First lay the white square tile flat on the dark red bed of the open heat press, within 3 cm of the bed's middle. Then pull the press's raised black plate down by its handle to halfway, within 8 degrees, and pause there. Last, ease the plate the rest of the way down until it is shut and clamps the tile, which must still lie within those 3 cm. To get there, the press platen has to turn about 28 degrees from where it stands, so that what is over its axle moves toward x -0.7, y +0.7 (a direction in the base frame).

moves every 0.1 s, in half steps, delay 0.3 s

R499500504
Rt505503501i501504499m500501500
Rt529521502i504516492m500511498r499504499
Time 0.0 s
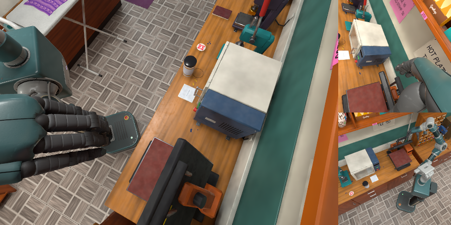C573 R466555256499600500594501533096t515488623i521606624m504606625r487607622l472604602e396567222

Rt553554491i508526485m501529491r497517493l495505497
Rt548581470i510531477m501537484r494526487l489509493
Rt524572464i509526477m502533479r492528482l486514487
Rt500544475m501519483r493523480l486513486
Rt497517488i502508490m501510489r496514485l489509489
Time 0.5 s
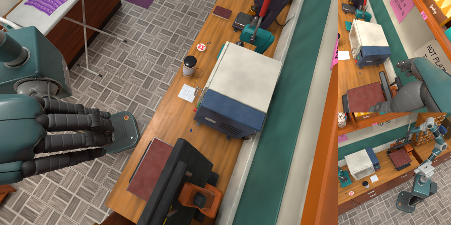C573 R466555256499600500594501533095t549511624i525620618m504621623r486614620l471606601e396567222

Rt495509495i501504495
Rm500499501r500501498l497502496
R504508508501498498500i500496505m500492509r500495506l500497503
R513522519502496494500i499489511m500489512r501489511l502494507
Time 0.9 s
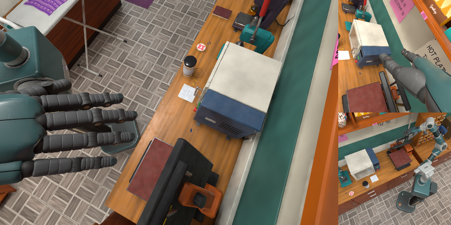C573 R466555256499600500594501533052t572583588i534644596m506656599r477647595l452621587e396567222

R526540531505494491500m500494506r501492508l502495505
R539558542508492488500i499498502m500495505r501496503l500501499
R549572551511490487500i499498502r500503497l500499500
R553580557511490485500r499503496
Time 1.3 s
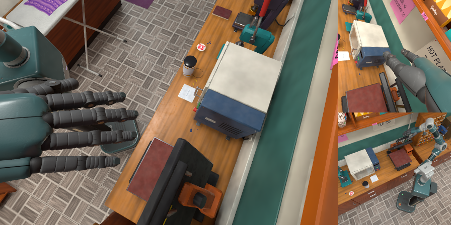C573 R468559258502600501594498535040t569588587i533637603m506647609r478637606l453616592e397570220

R553582559512490483500i500498502
R552582561510490482500r500503497e537562470
R553580559510488482500e539560475
R553580559512488483500
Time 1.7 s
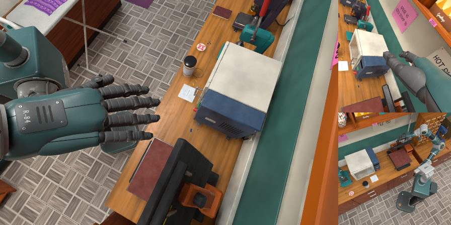C573 R479574269511599508590486540037t569588587i532634606m506644612r479634609l453614593e403582212

R553582557512490483500
R553582557512490483500i500501499m500501499r499508492l500499501
R553582559510488482500t499500500i500499500m500500499r499507493
R553582559510488482500t497502499i500498501m500499501r499504495l501498502
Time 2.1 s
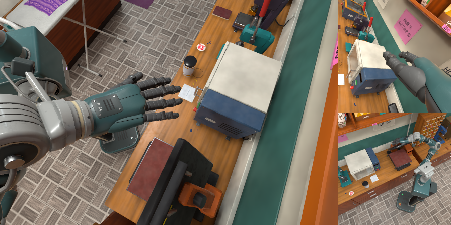C573 R489589279521596516585474545037t569588587i533635606m506644612r479634609l453614593e410590209

R553582559512490483500t496502499i499496503m500496503r500500499l501498502e542552499
R553580559512490483500t495503499i499495504m500495504l501498502e545550504
R551582558509490484500t495503499i499496504m500497502l500498501
R548586559509490484500t504497501i501504497m500503497l499503497
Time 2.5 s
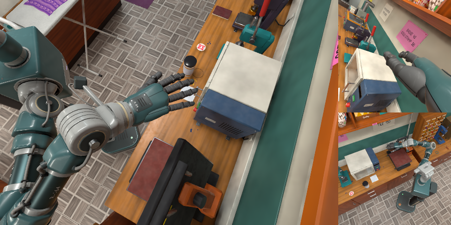C573 R503609292532591526576459550035t567589586i533633606m506644612r478638605l454612594e423606207

R544588560509494486500i501505496m500504497
R536590560508496488500l499503498
R528592557506500489500
R520596555506504489500
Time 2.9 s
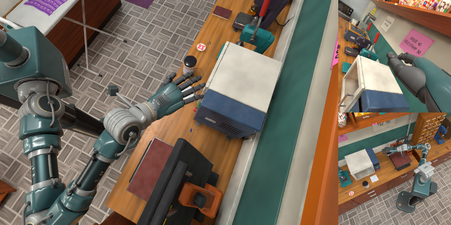C573 R514627304540585536567447552033t565590586i532632608m506642613r479636607l454613594e436623210

R512598556504506493500
R504600554502508494500
R496602553499512496500
R488602551498516499500
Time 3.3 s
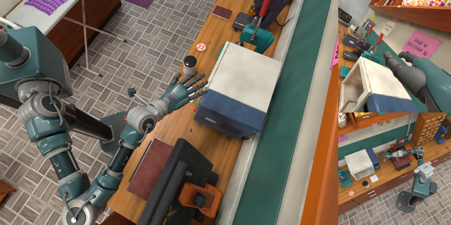C573 R520646316546580540563440549037t568587586i533634606m506644612r479636607l453614593e443645217

R478602550499518502500
R472600548499520504500
R465600545496522505500
R461598542494526506500
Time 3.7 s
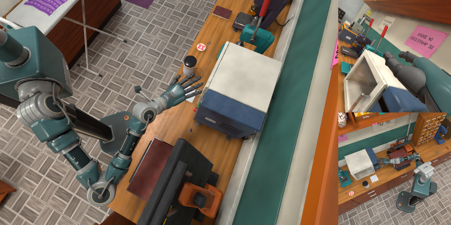C573 R520668327550579535567439543037t568587586i533634606m506644612r479636607l453614593e442670230

R460598542493526508500
R459598544495526509500r499503497e443570581
R459598544495526509500e441560580
R463598545494528511500e441552586
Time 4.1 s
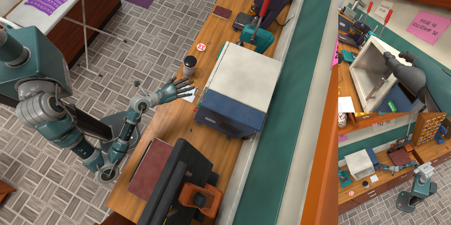C573 R513689335551582525576443532037t568587586i533634606m506644612r479636607l453614593e431691248

R470598549494528511500e448544593
R475600553496530511500e457534596
R488598557496530513500e489520593
R503592564496530518500e535504589
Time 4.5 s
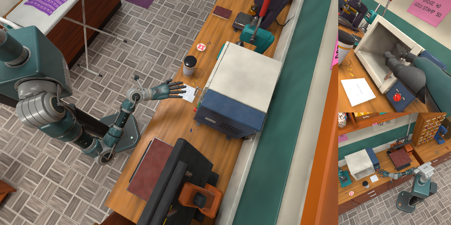C573 R505710344548587513585450517037t568587586i533634606m506644612r478637606l453614593e419702266

R531574567496530518500e562490595
R561554565498528520500e568480612
R579538561500524521500e564470615
R582532553500518519500e569460599
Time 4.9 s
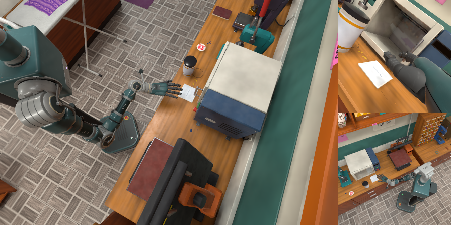C573 R504731356540592501592460499037t568587586i533634606m506644612r478637606l453614593e424704286

R576528537500514513500e578454566
R569526520502508507500e578452539
R558524504501504504500e562458522
R543522497e543468516
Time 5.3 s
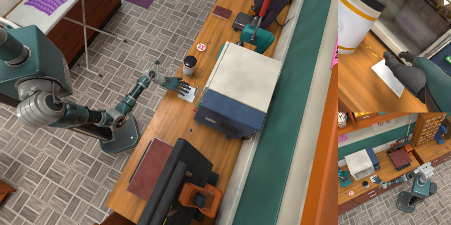C573 R520740368526596495595473484037t568587586i533634606m506644612r478637606l453614593e439696306

R526514498e527480508
hold
R500500500
hold
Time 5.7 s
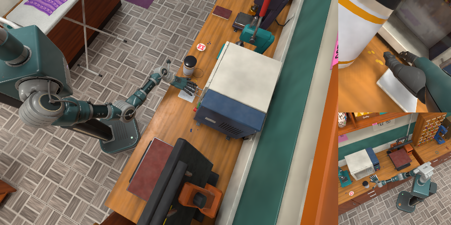C573 R532745369523597494595476481037t568587586i533634606m506644612r478637606l453614593e448689310

hold
R500500500
R502504501e510492503
R503506503e515488505
R506506502e515488505
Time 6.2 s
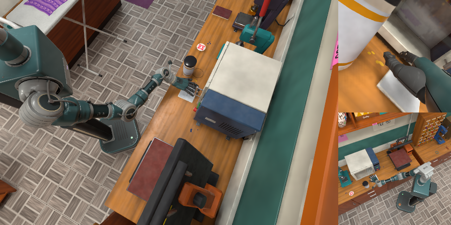C573 R532746369523597494595476481037t568587586i533634606m506644612r478637606l453614593e449689310

R504508501e511490506
R504506501
R504506501
R504508501
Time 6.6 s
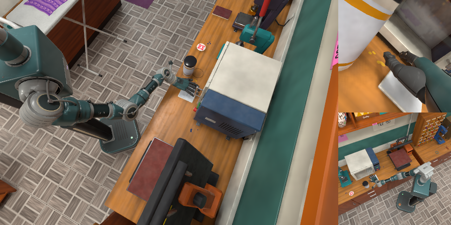C573 R534747369523597494595476481037t568587586i533634606m506644612r478637606l453614593e451687310

R504508501e512488508
R503508503e515486507
R504506501e512486508
R500508500500502500500e508490509
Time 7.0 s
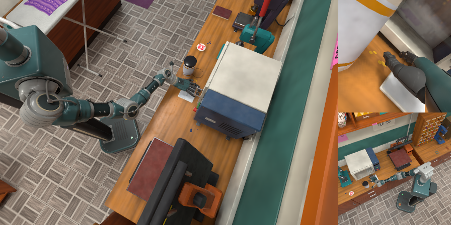C573 R535749369523597494595476481037t568587586i533634606m506644612r478637606l453614593e452686311

R499508502e508490509
R497510501e508490509
R497508501e506490506
R498510499e504492508
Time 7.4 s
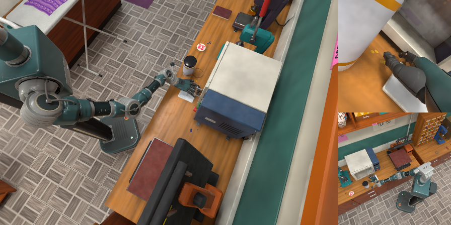C573 R536751369523597494595476480037t568587586i533634606m506644612r478637606l453614593e455684312

R498510499e504492508
R497508501e506490508
R498498499e499498504
hold
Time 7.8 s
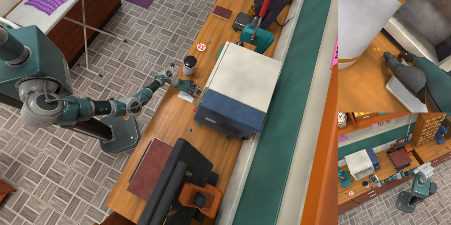C573 R536754369523597494595476480037t568587586i533634606m506645611r478637606l453614593e456682313

Rm500498502
R497498501m499497502
hold
hold
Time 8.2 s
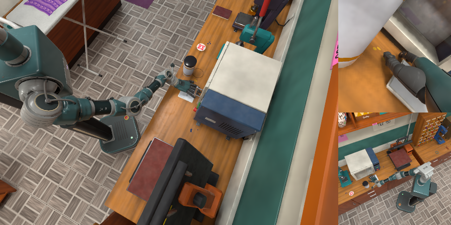C573 R536754369524597494595476480037t568587586i533634606m506645611r478637606l453614593e455682313

R496500501
R485500500m500497503
R475500498
R468500496
R465500497
R458502499
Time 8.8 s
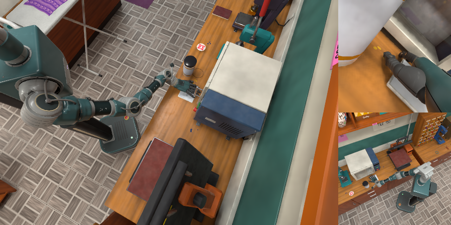C573 R534753369524597494595476480037t568587586i533634606m505645611r478637606l453614593e455684312

R450502499
R438502497500500500500
R427502498
R419502497m500496503
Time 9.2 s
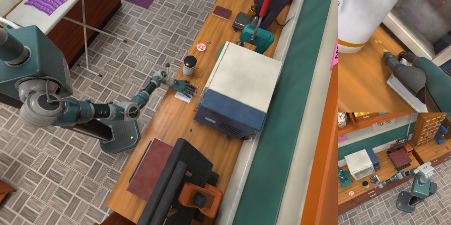C573 R526753369524597494595476480037t568587586i533634606m506645611r478637606l453614593e451688307

R419502497
R427502500
R437502499
R452504499m499497503
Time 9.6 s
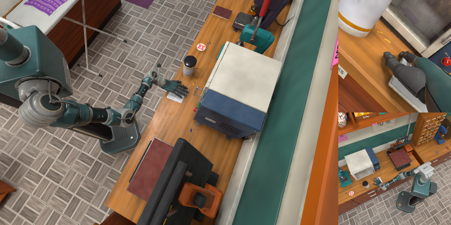C573 R513753368524597494595475480037t568587586i533634606m506644611r478638606l453614593e446693302

R467502498
hold
R496502501
R504504501
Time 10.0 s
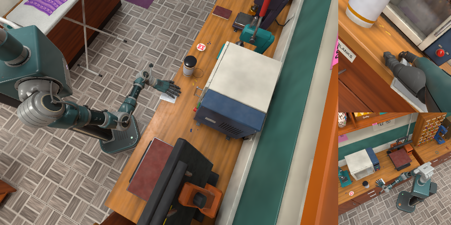C573 R501753368524597494595475480037t568587586i533634606m506645611r478638605l453614593e440697298

R508502501
R507502498
hold
hold
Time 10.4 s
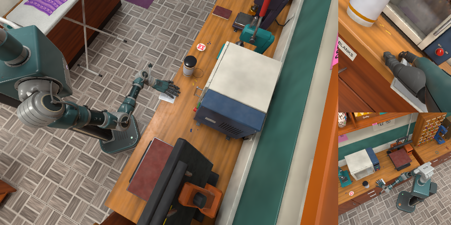C573 R501753368524597494595475481037t568587586i533634606m505644612r478638606l453614593e440697298

hold
R499484497501500498500m500496503
R498468493499502496500
R488454486498506487500m500499500
R477444480496510478500m500503498
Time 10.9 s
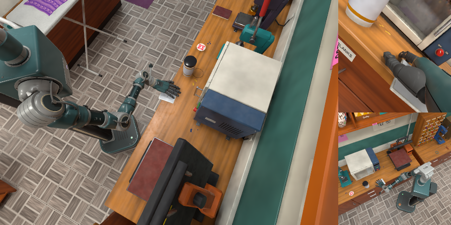C573 R502753368525597494595475480037t568587586i533634606m505644612r478638606l453614593e440697297

R469442478494510473500m500503497
R473446479494510473500m500502498
R478460485496508480500
R484474491496506486500e501500496
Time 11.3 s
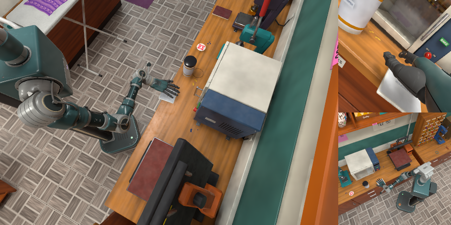C573 R499743364535593491590464477036t568587586i533634606m505643613r478637606l453614593e438698294

R493486496
R498494499499502497500
hold
hold
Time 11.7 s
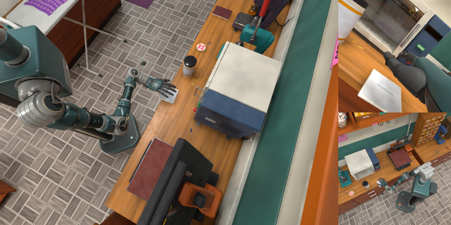C573 R496735361547587486583451474037t568587586i533634606m505643612r478637606l453614593e438699292

hold
hold
R495500503
hold
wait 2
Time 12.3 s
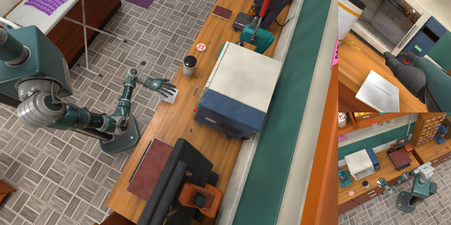C573 R496735361547587485583451473037t568587586i533634606m505643612r478637606l453614593e438699293

Rt502498502i499499502
Rt506478515i496492507m500495504r501500500
Rt494445532i493487511m499486509r503495504l504498502
Rt461419534i491479514m499473512r506482511l510495506
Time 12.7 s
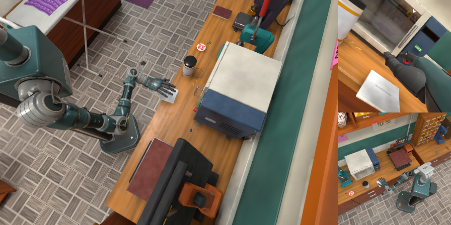C573 R496735361547587485583451473037t569587587i533635606m505643612r478637606l453614593e437699293

Rt446430521i493479511m499473509r507478512l512493507
Rt458459505i496485507r506478508l512494506
Rt481479497m500490501l509497503
Rt491490497l505497502
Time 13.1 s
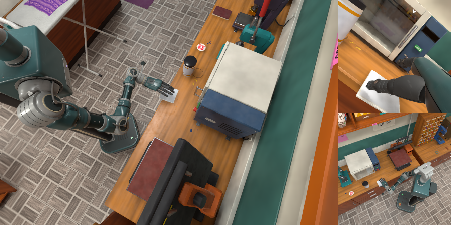C573 R496735361547587485583451473084t549519625i524615620m504621623r483624616l460611597e437699293

Rl503498501
R496502501499500496500
R491506503495500488500
R486510506492500479500
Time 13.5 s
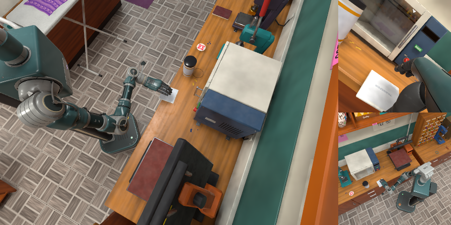C573 R496735361547587485583451473096t517489623i521604625m504607625r488607621l471605602e437699293

R481514507492500472500
R481518507491500468500t500510501i500495500m500494500r500493500l500496502
R484522505490500465500t500516501i500489500m500488500r500488500l500492504
R488522505490498465500t500515501i500490500m500488500r500487500l500493504
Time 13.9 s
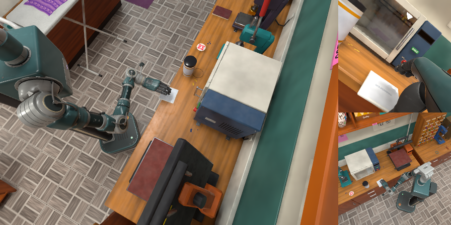C573 R494737361558580482576439476096t515488623i521604625m504607625r488607621l472604602e435699295

R492524504490498465500t500512500i500493499m500488500r500487500l500492504
R497526501490500465500t500513500i500492499m500488500r500487500l501490504
R502526501489500467500t500513500i500489500m500488500r500487500l501486503
R506524500490500472500t500512500i500489500m500488500r500488500l500485501
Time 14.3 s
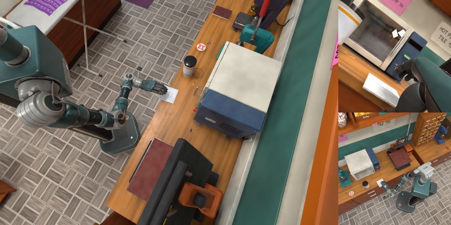C573 R492740362574564477561423481074t515504624i521592626m504594625r488593621l472597606e433700300

R507518498494500479500t500509500i500488500m500488500r500488500l500489500
R504510499496500486500t500508500i500488500m500488500r500489500l500491499
R501504498t500500499i500499500m500499500r500497500l500496500
Rt501511497i500494499m500497499r500497500l500495500
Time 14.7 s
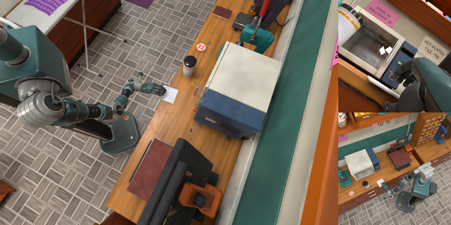C573 R494745362587542473540409487041t515521624i521577626m504576625r488575621l472577609e429698313

Rt500502500i500495500m500496500
Ri500495500r500496500l500495500
Rt499500501i500496500m500496500r500496500l500495500
Ri500495500m500495500r500496500l500495500
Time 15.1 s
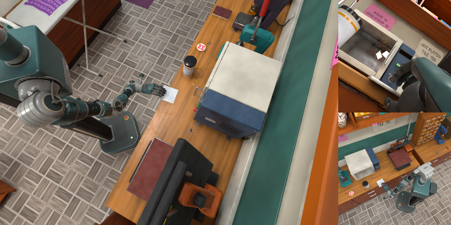C573 R495746361588540473538408488028t516528623i521570625m504571625r488569621l472571609e428698315

Rt500503500i500495500m500495500r500496500l500495500
Rt500503500i500495500m500495500r500496500l500495500
Rt500503500i500495500m500495500r500496500l500495500
Rt500504500i500495500m500495500r500496500l500494500
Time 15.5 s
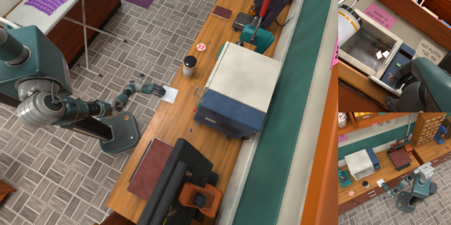C573 R495746361588540473538408488021t515528624i521564625m504565625r488564621l472565609e428698315

Rt500504500i500495500m500495500r500496500l500494500
Rt500504500i500499500m499500500r500495500l500494500
Rt500504500r500495500
Rt500504500m500501499r500495500
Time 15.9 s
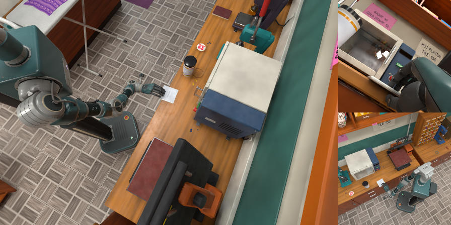C573 R494746361588540473538408488011t515533624i521558626m504559626r488558621l472557609e428698315

Rt500504500r500501500
Rt500504500r500501499
Rt501509497i500493498m500498499r500497499l501501500
Rt502519492i499487495m500494498r500496499
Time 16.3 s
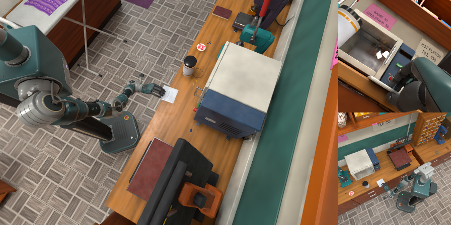C573 R494746361588540473538408488007t515537625i521559626m504559625r487557622l472553609e428698315

Rt503529485i499481492m500491496r501495498
Rm501492497r501494498l500501500
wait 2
Rl500499500
hold
R497496501e503494499
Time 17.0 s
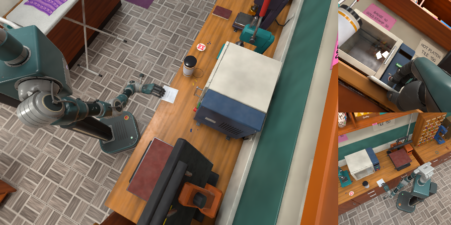C573 R495746361588539472538408488003t516540623i524557625m505558624r488556622l473555609e428698315

R497482501e503480499
R497466501e503466497
R497452501e505460491
R498446499e506460487
R498450499t502526487i496482492r501493497e505458491
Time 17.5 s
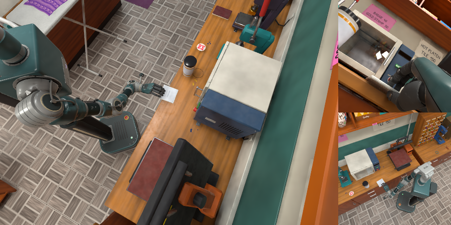C573 R494742361588540473538408488001t516540623i524556625m505557624r488556622l473554609e429694315

R498462499e498458506
R497478501t501524488i497480491l501498499e493462517
Rt501523489m500493497r500496498l500499499e494480513
hold
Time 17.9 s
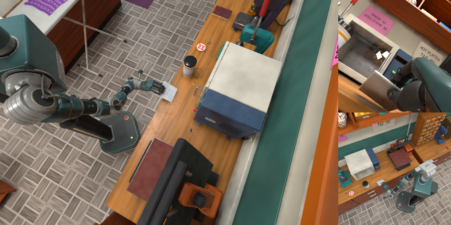C573 R495732361587540473538408488000t517543622i522558626m505556624r488554621l473554609e429686313

R498498499t498526488i490481491m500495498l501499500
hold
hold
R499488489
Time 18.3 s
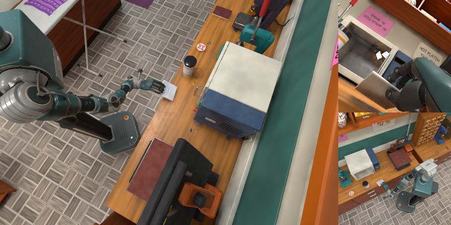C573 R494732361587540473538408488000t519540623i527556625m505555624r487554621l473554609e429683315

R500476475500502500500
R502460453501506503500
R502444435501510503500e510516402
R504432422501510503500e488518393
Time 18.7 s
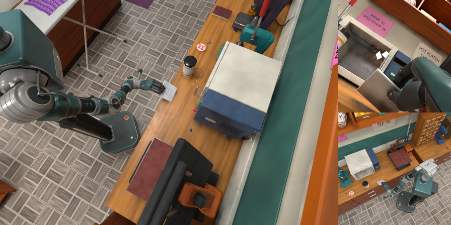C573 R495729359587540472539409488000t517542623i520558626m505555624r487552621l474553609e431684310

R503426417502510501500t500524489i500480491m500494497l499500500e476514398
R503422417500510500500e471510407
R504424420500512500500t500524488i497479490r501497499e461510418
R505426418502512501500e449508429
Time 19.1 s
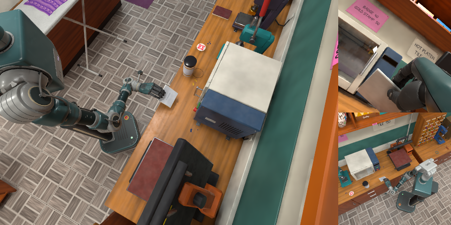C573 R495716343584544467541410484000t517542623i523557626m505555624r487553621l474553609e430687288

R504426415502512501500e458500432
R502430413500510500500e471492432
R503436411500510500500e469490433
R500444406502510501500e472484430
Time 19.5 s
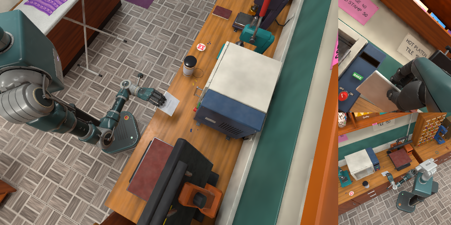C573 R497701325580546461541411479000t517541623i522556626m504555624r488553621l473554609e420689272

R498452401502508501500
R497462396501506503500
R496472394501506503500
R494480391501506503500
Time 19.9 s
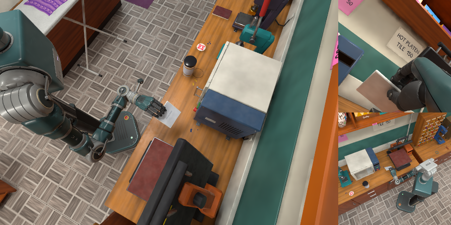C573 R497689305576548457541412476000t517541623i522556626m504555624r488553621l473553609e415685256

R493488391501506503500e485442407
R493492391501504503500e488432406
R493494391501504503500e487422410
R491496388501504504500e487410414
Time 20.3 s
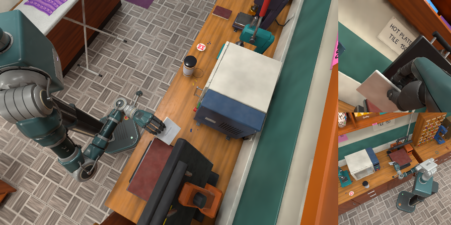C573 R496685282574551455543414473000t517541623i522556626m504555624r488553621l473553609e411675237

R491500388501502504500e490398417
R494510391503496505500e497388422
R495522396503490505500e507382433
R498534413503488505500e513400452
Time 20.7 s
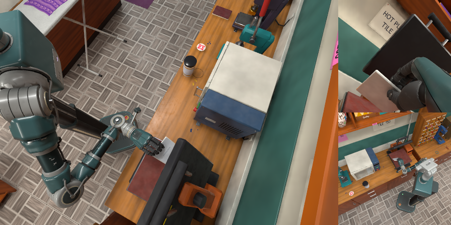C573 R495685258571553455545415471000t517541623i522556626m504555624r488553621l473553609e408656219

R500542435503488505500
R498540460501490504500t499525488
R498534479499494502500
R497530491
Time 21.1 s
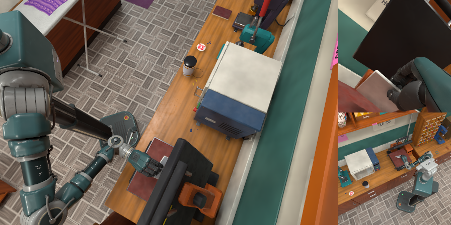C573 R495690241573557462550418473000t517541623i522556626m504555624r488553621l473553609e410639209

R497528497500500500500
R497520501
hold
hold
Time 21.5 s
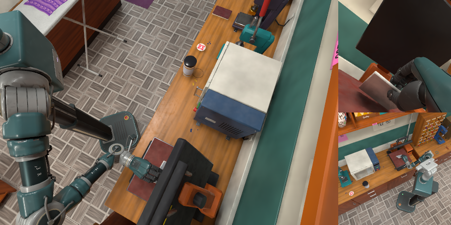C573 R495698236574558465552418475000t516540623i522556625m504555624r488553621l473553609e409638209

hold
hold
hold
R501500503
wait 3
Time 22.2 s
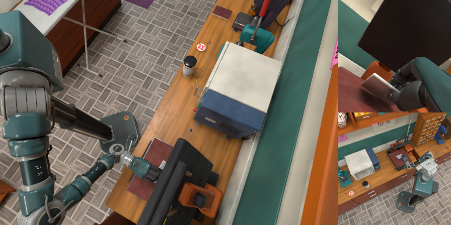C573 R494699236574558465552418475000t516540624i522555625m504555624r488553621l473553609e408639209

R495500503504500508500t500518493i498487495m500497498r500498500
R492504504508500515500t500504499i499497499m500499500r500499500
R492506506509498519500t500499500i500501500m500501500r500501500l500501500
R489508507510500522500i501502500m500501500r500501499l500502500
R491508508510500522500t500500499i501503500m500502500r500502499l500503500
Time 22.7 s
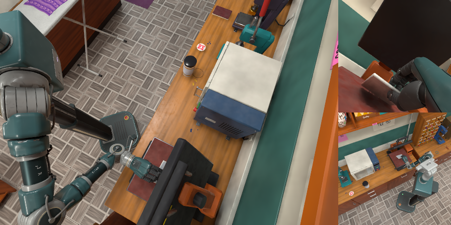C573 R494700236571561466555421473001t515539624i522555625m504555624r487554622l473553609e409637208

R492512506509500519500t500500499i500503500m500503500r500503500l500503500
R490512505508500515500t500494499i500507500m500508500r500509500l501507500
R487510507507500513500t500487499i499512500m500514500r501509500l500516500
R485506508t500481500i499514500m500515501r500512500l499514501
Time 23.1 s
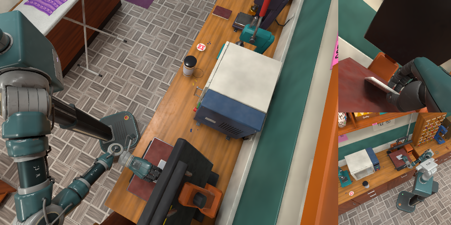C573 R492702237561573471566432468007t515535624i522558625m504557624r487556621l473556609e413630206

R482502509501500504500t500483500r500511501l500510500
R480502510t500489500m500504501r500509501l500507500
R480502510t500500501
R480502510t500504500r500502500e498500499
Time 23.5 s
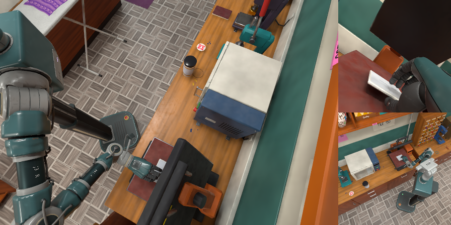C573 R490705239556579473571438466038t515519624i521572625m504572625r488568621l473571610e414628206

R482502509t500504501
R489500507
hold
hold
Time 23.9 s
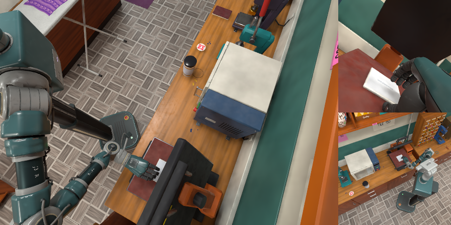C573 R485705240555579474572439466042t515518624i521574625m504575625r488575622l473577610e413628206

hold
R492488506498500493500
R484472510494500486500
R477454514489498476500
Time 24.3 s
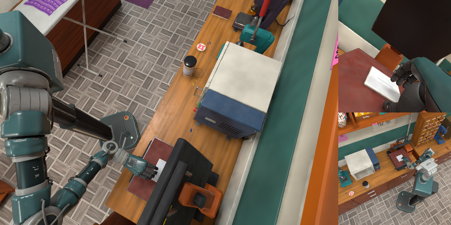C573 R485705241555579474572439466040t515519625i521574625m504575625r488575622l473577610e413629206

R472440514487498469500
R472430516486498466500e487502500
R476424516484498464500t500497500i500503500m500502500r500502500l500503500e494500500
R483422515482498463500t500492500i500508500m500508500r500508500l500508500e498498499
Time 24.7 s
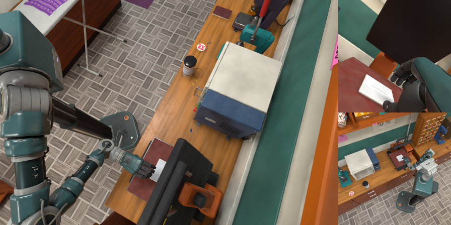C573 R481696243567568469561426471040t515519625i521574625m504575625r488575622l473577610e409630206

R489418513484498464500t500488500i500511500m500511500r500511500l500509500
R494414511485498462500
R499410510485498462500l500503500e501488498
R503408511482500463500l500503500e480494496
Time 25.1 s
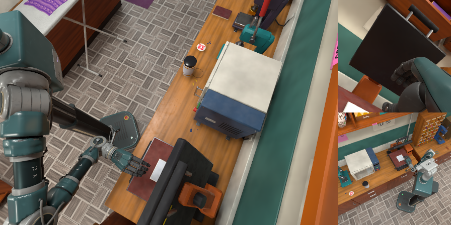C573 R478679245582545464541411481055t515512625i521582625m504582625r488583622l473585610e409629206

R505408510482500463500e459504497
R506404506484498464500e446504500
R511398504484498464500l499502499e439504500
R517394499487500469500e433512506
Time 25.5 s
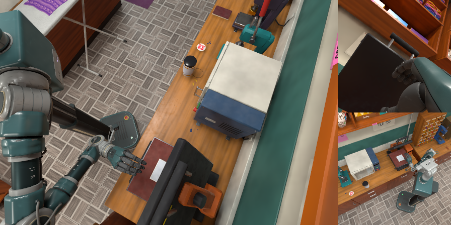C573 R479661247590521461519402491064t515507625i521586625m504586625r488586622l473589609e407628205

R523392493489502476500l499503499e427518511
R530392484491502482500l499504499e429526518
R536396478493504487500e438540522
R544400474497504495500l500502499e456552528
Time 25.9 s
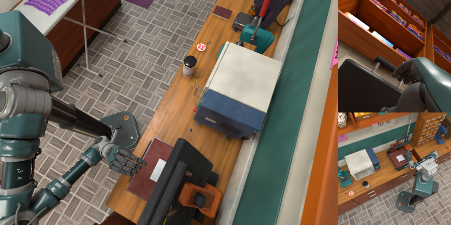C573 R482639246592496461496400501064t515507625i521586625m504586625r488586622l473587610e395630206

R551404470501504503500l500499500e476560528
R559420466507504513500e500562527
R561440465510502520500e524542516
R562462469513500525500
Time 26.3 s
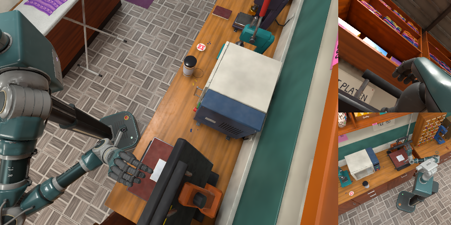C573 R492615240590490458491401505064t515507625i521586625m504586625r488586622l472589609e383641212

R558482474514500528500t500501500i500496500m500497500r500497500l500496500e542490486
R546494481511500524500t500504500i500494500m500495500r500495500l500494500e535486488
R531500489509500518500i500494500m500495500l500495500
R515500498505500510500t500503500i500495500m500495500r500495500l500495500
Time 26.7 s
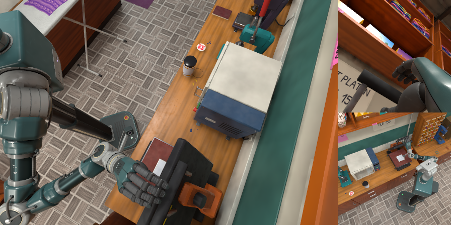C573 R504607233590509457508400496063t515507625i521585625m504585625r488586622l472587609e389644212

Rt500503500i500495500m500495500r500495500l500495500
Rt500503500i500495500m500495500r500495500l500495500
Rt500504500i500495500m500495500r500495500l500495500
Rt500504500i500496500m500495500r500495500l500495500
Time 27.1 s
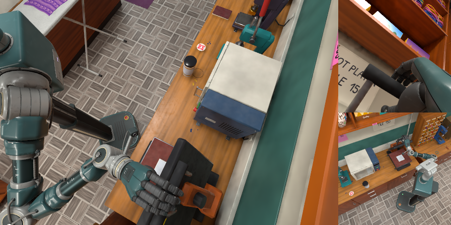C573 R509607231588518457516402492052t515511625i521577625m504578625r488579622l472580609e393642210

Rt500505500i500496500m500495500r500495500l500495500
Rt500505500i500496500m500495500r500494500l500495500
Rt500505500i500496500m500495500r500494500l500495500
Rt500506500i500496500m500495500r500494500l500495500
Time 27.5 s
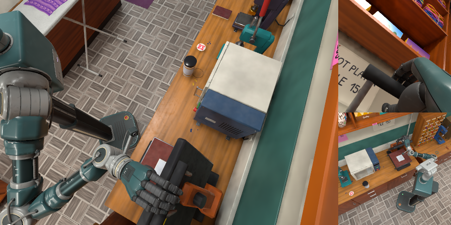C573 R509607231588518457516402492041t515516625i521572625m504572625r488573622l472573609e393642210

Rt500506500i500496500m500495500r500494500l500495500
Rt500506500i500496500m500495500r500499500l501500500
Rt499506500i500496500m500495500
Rt499506499i500496500m500499499l500501500
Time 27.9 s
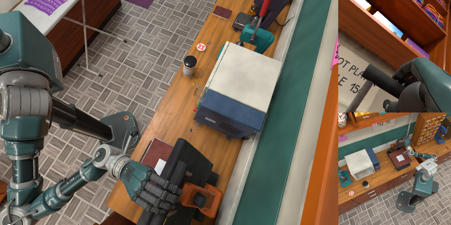C573 R509607231588518457516402492030t515522625i521567625m504566625r488567622l472569609e393642210

Rt500506499i500501500m500500499
Rt500505500i500501500
hold
Rt500504500
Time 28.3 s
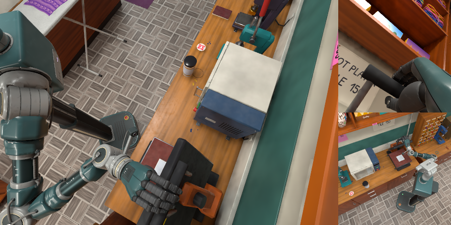C573 R509607231588518457516402492020t515529624i521564626m504564626r488567622l473569609e393642210

Rt500505500
R492504504499500497500t500505498i500496499m500498499r500498499
R482510509496500492500t501513496i499492498m500495499r500497499l500499500
R470518516495500488500t502520492i499487496m500492497r500495498l500498500
R458526520494500486500t502520492
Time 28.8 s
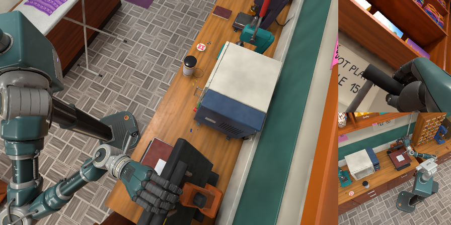C573 R509607231588518457516402492016t515534625i521565626m504565626r488567622l472570609e393642211

R448536525491500482500i500487496m500493497l500497500e449536530
R440544529490500478500e443534534
R438550531490500478500e443530534
R440552531492500479500l501496499e449524530
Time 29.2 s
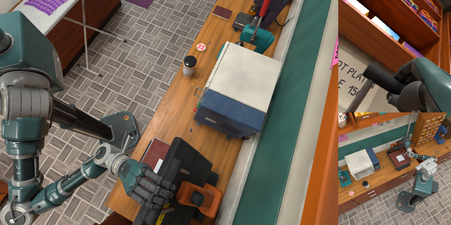C573 R503611233590509456508400496012t515537624i521563625m504563625r487566622l472570609e386649215

R440556529491498481500
R443558528491498482500
R445558527492500485500
R450558526494500486500
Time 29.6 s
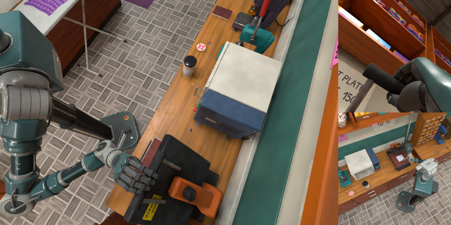C573 R491621239589492456493400503011t515536624i522562625m504562625r487566621l472569609e375654222

R454556525495500488500
R459552523497500491500
R469540518498500493500i499491497r500498500l500498500
R477526514
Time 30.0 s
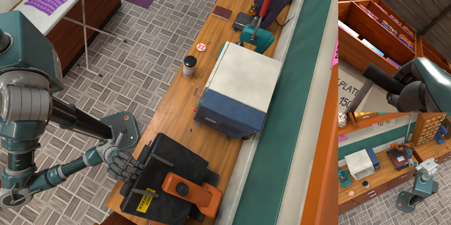C573 R482632243588481457483402509011t515536624i522562625m504562625r487565621l473568609e370656225

R484514510499498497500
Rr501497499
hold
hold
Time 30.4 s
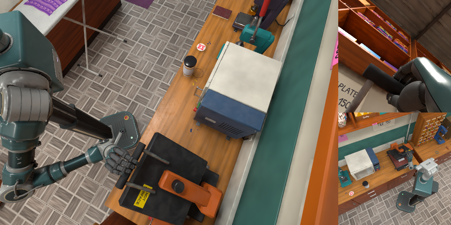C573 R476641247587476457478403511011t515536624i521561625m504561624r487565621l472568609e367658229

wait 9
Rm501497499l500498500
hold
hold
hold
hold
hold
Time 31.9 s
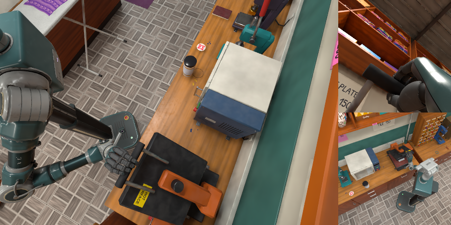C573 R476642247587475458478403511010t515536624i521561625m505561625r488565621l472568609e367658228

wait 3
R489506507
R484518512501500498500
R477532514499500497500
R474542515499500496500
R472548516
R472552516
R472554516l500497500
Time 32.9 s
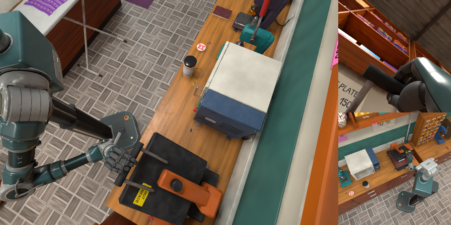C573 R473647248587474459476404512010t515536624i521561625m505561625r488565621l472568609e366660231

R472556516500500500500r499499500
R472556514
R474556515i500493498r500499500l501496499
R475556513501502503500r500498500
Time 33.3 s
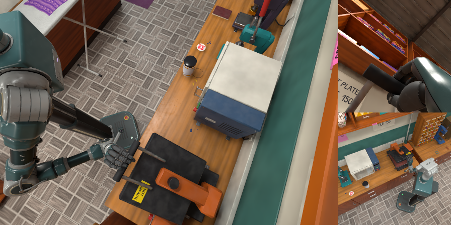C573 R468658250587473458475404512009t514536624i521560624m505560624r488564621l472568609e365663234

R475558513503500505500
R477558514504500508500
R477558512504500508500t504520493m499500500r500498499l500498500
R479552512504500508500
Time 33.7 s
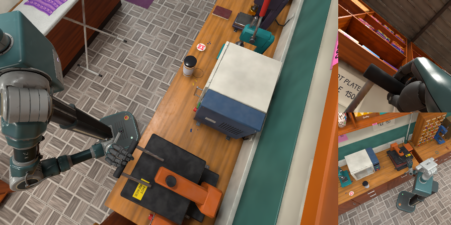C573 R465670252587473458476404512008t514536623i521559624m505559624r487563621l472567609e366666238

R482546511504500508500
R484536510t504520492l501497500
R487526508503502503500
R487514507i499495499m500498499
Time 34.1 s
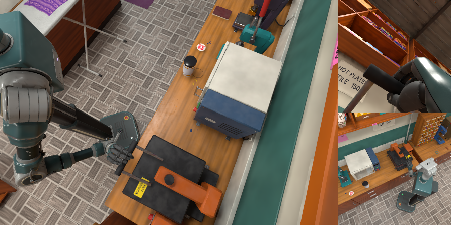C573 R462682253588478458480402510009t514536624i521560624m504560624r487563621l472567609e366669241

R487508507501500503500
R487504507501500503500i500497499l500498500
R487506507
R487508507503500503500
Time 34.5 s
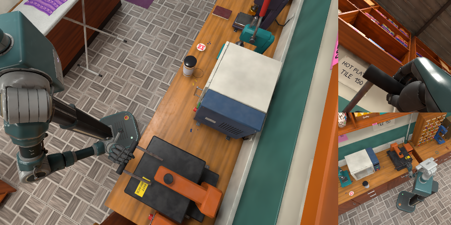C573 R462687254588480457482402509009t514535624i521558624m504559624r487561621l473566609e367671243

R487510507i500495498
R487512507m501497499l500496499
R487514507501502504500t502519492i499490497m501497499l500497499
Rr501497499l500497499
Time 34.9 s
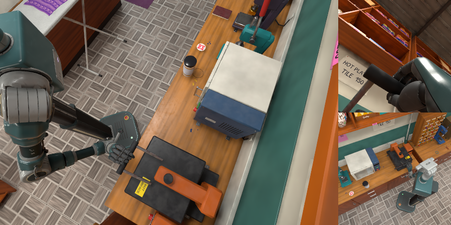C573 R462689254589481458483402508009t515537624i521561625m504560624r487563621l472568610e367671243

Rl501497500
Rl501497500
hold
Rt502513495i500491497m500496498r500497499l500498500
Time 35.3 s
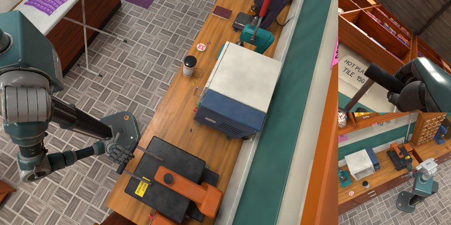C573 R462689254589482457484402508009t515539623i521564626m504562625r487566622l472571610e367671243

R492502504t500504498i500497499m500499499r500499500l500499500
R497494501500500500500t500499500i499500500m500501500r500501500l500501500
R499494502500500500500t500499500i500501500m500501500l500501500
R500496500t500499500i500502500m500502500r500502500l500502500
Rt501500499i500503500m500503500r500503500l500503500
R501496498t501495500i500505500m500505500r500506500l500506500
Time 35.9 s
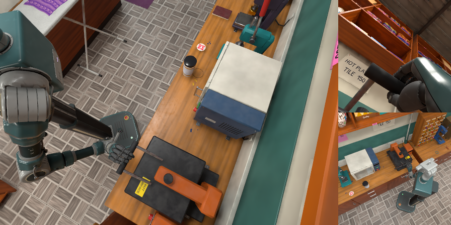C573 R462689254589483458485402508013t515536624i521564626m504563625r487566622l472572610e367670243

Rt500486500i500510500m500510500r500510500l500510500
R499498502t500477500i500513500m500514500r500514500l500512500
R490502505t500479500i500516500m500515500r500516500l500512499e491500508
R479504512i500510500m500511500r500510500l501506499
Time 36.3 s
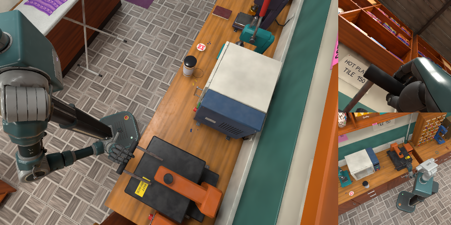C573 R461688254589483458485402508022t515531624i521569626m504568625r487572622l472577610e366670243

R465508518i500504500r500503499l500503499
R455510523m500502500r500498499l500499500
R445512527r500498500l500498500
R442512530l499501500
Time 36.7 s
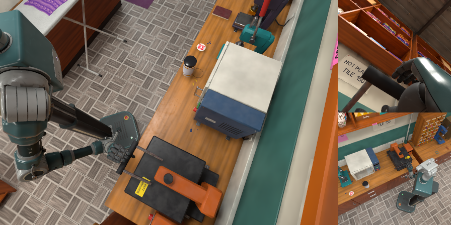C573 R458689255589483457485402508061t515509624i521586626m504585625r487588622l473590609e364670244

R445512527l499502499
R455510523t500501501
R469508518l499502499
R481504513l499502499
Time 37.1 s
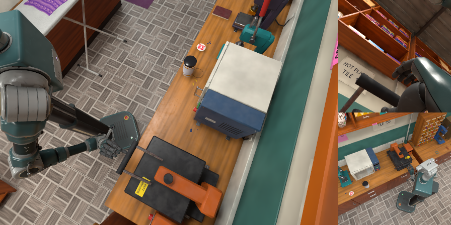C573 R447691261589483457485401508063t515508624i521585626m504585625r487586622l473588610e358668247

R491502508l499503499
hold
hold
R501500503
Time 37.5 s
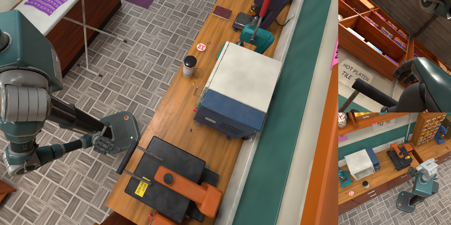C573 R440693264589483457485401508062t515509625i521585626m504585625r487586622l473585610e356667249

hold
hold
hold
R503500503
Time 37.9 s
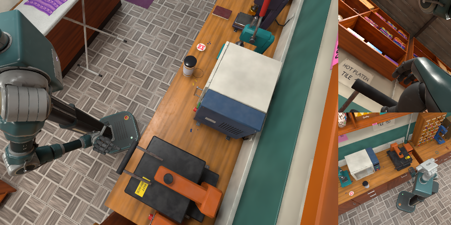C573 R440693264589483457485402508062t515509625i521585626m504585625r487586622l473585610e356667249

hold
hold
hold
hold
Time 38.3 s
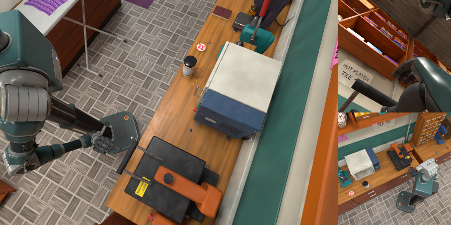C573 R440693264589483457485402508062t515509625i521585626m504585625r487586622l473585610e356668249

done
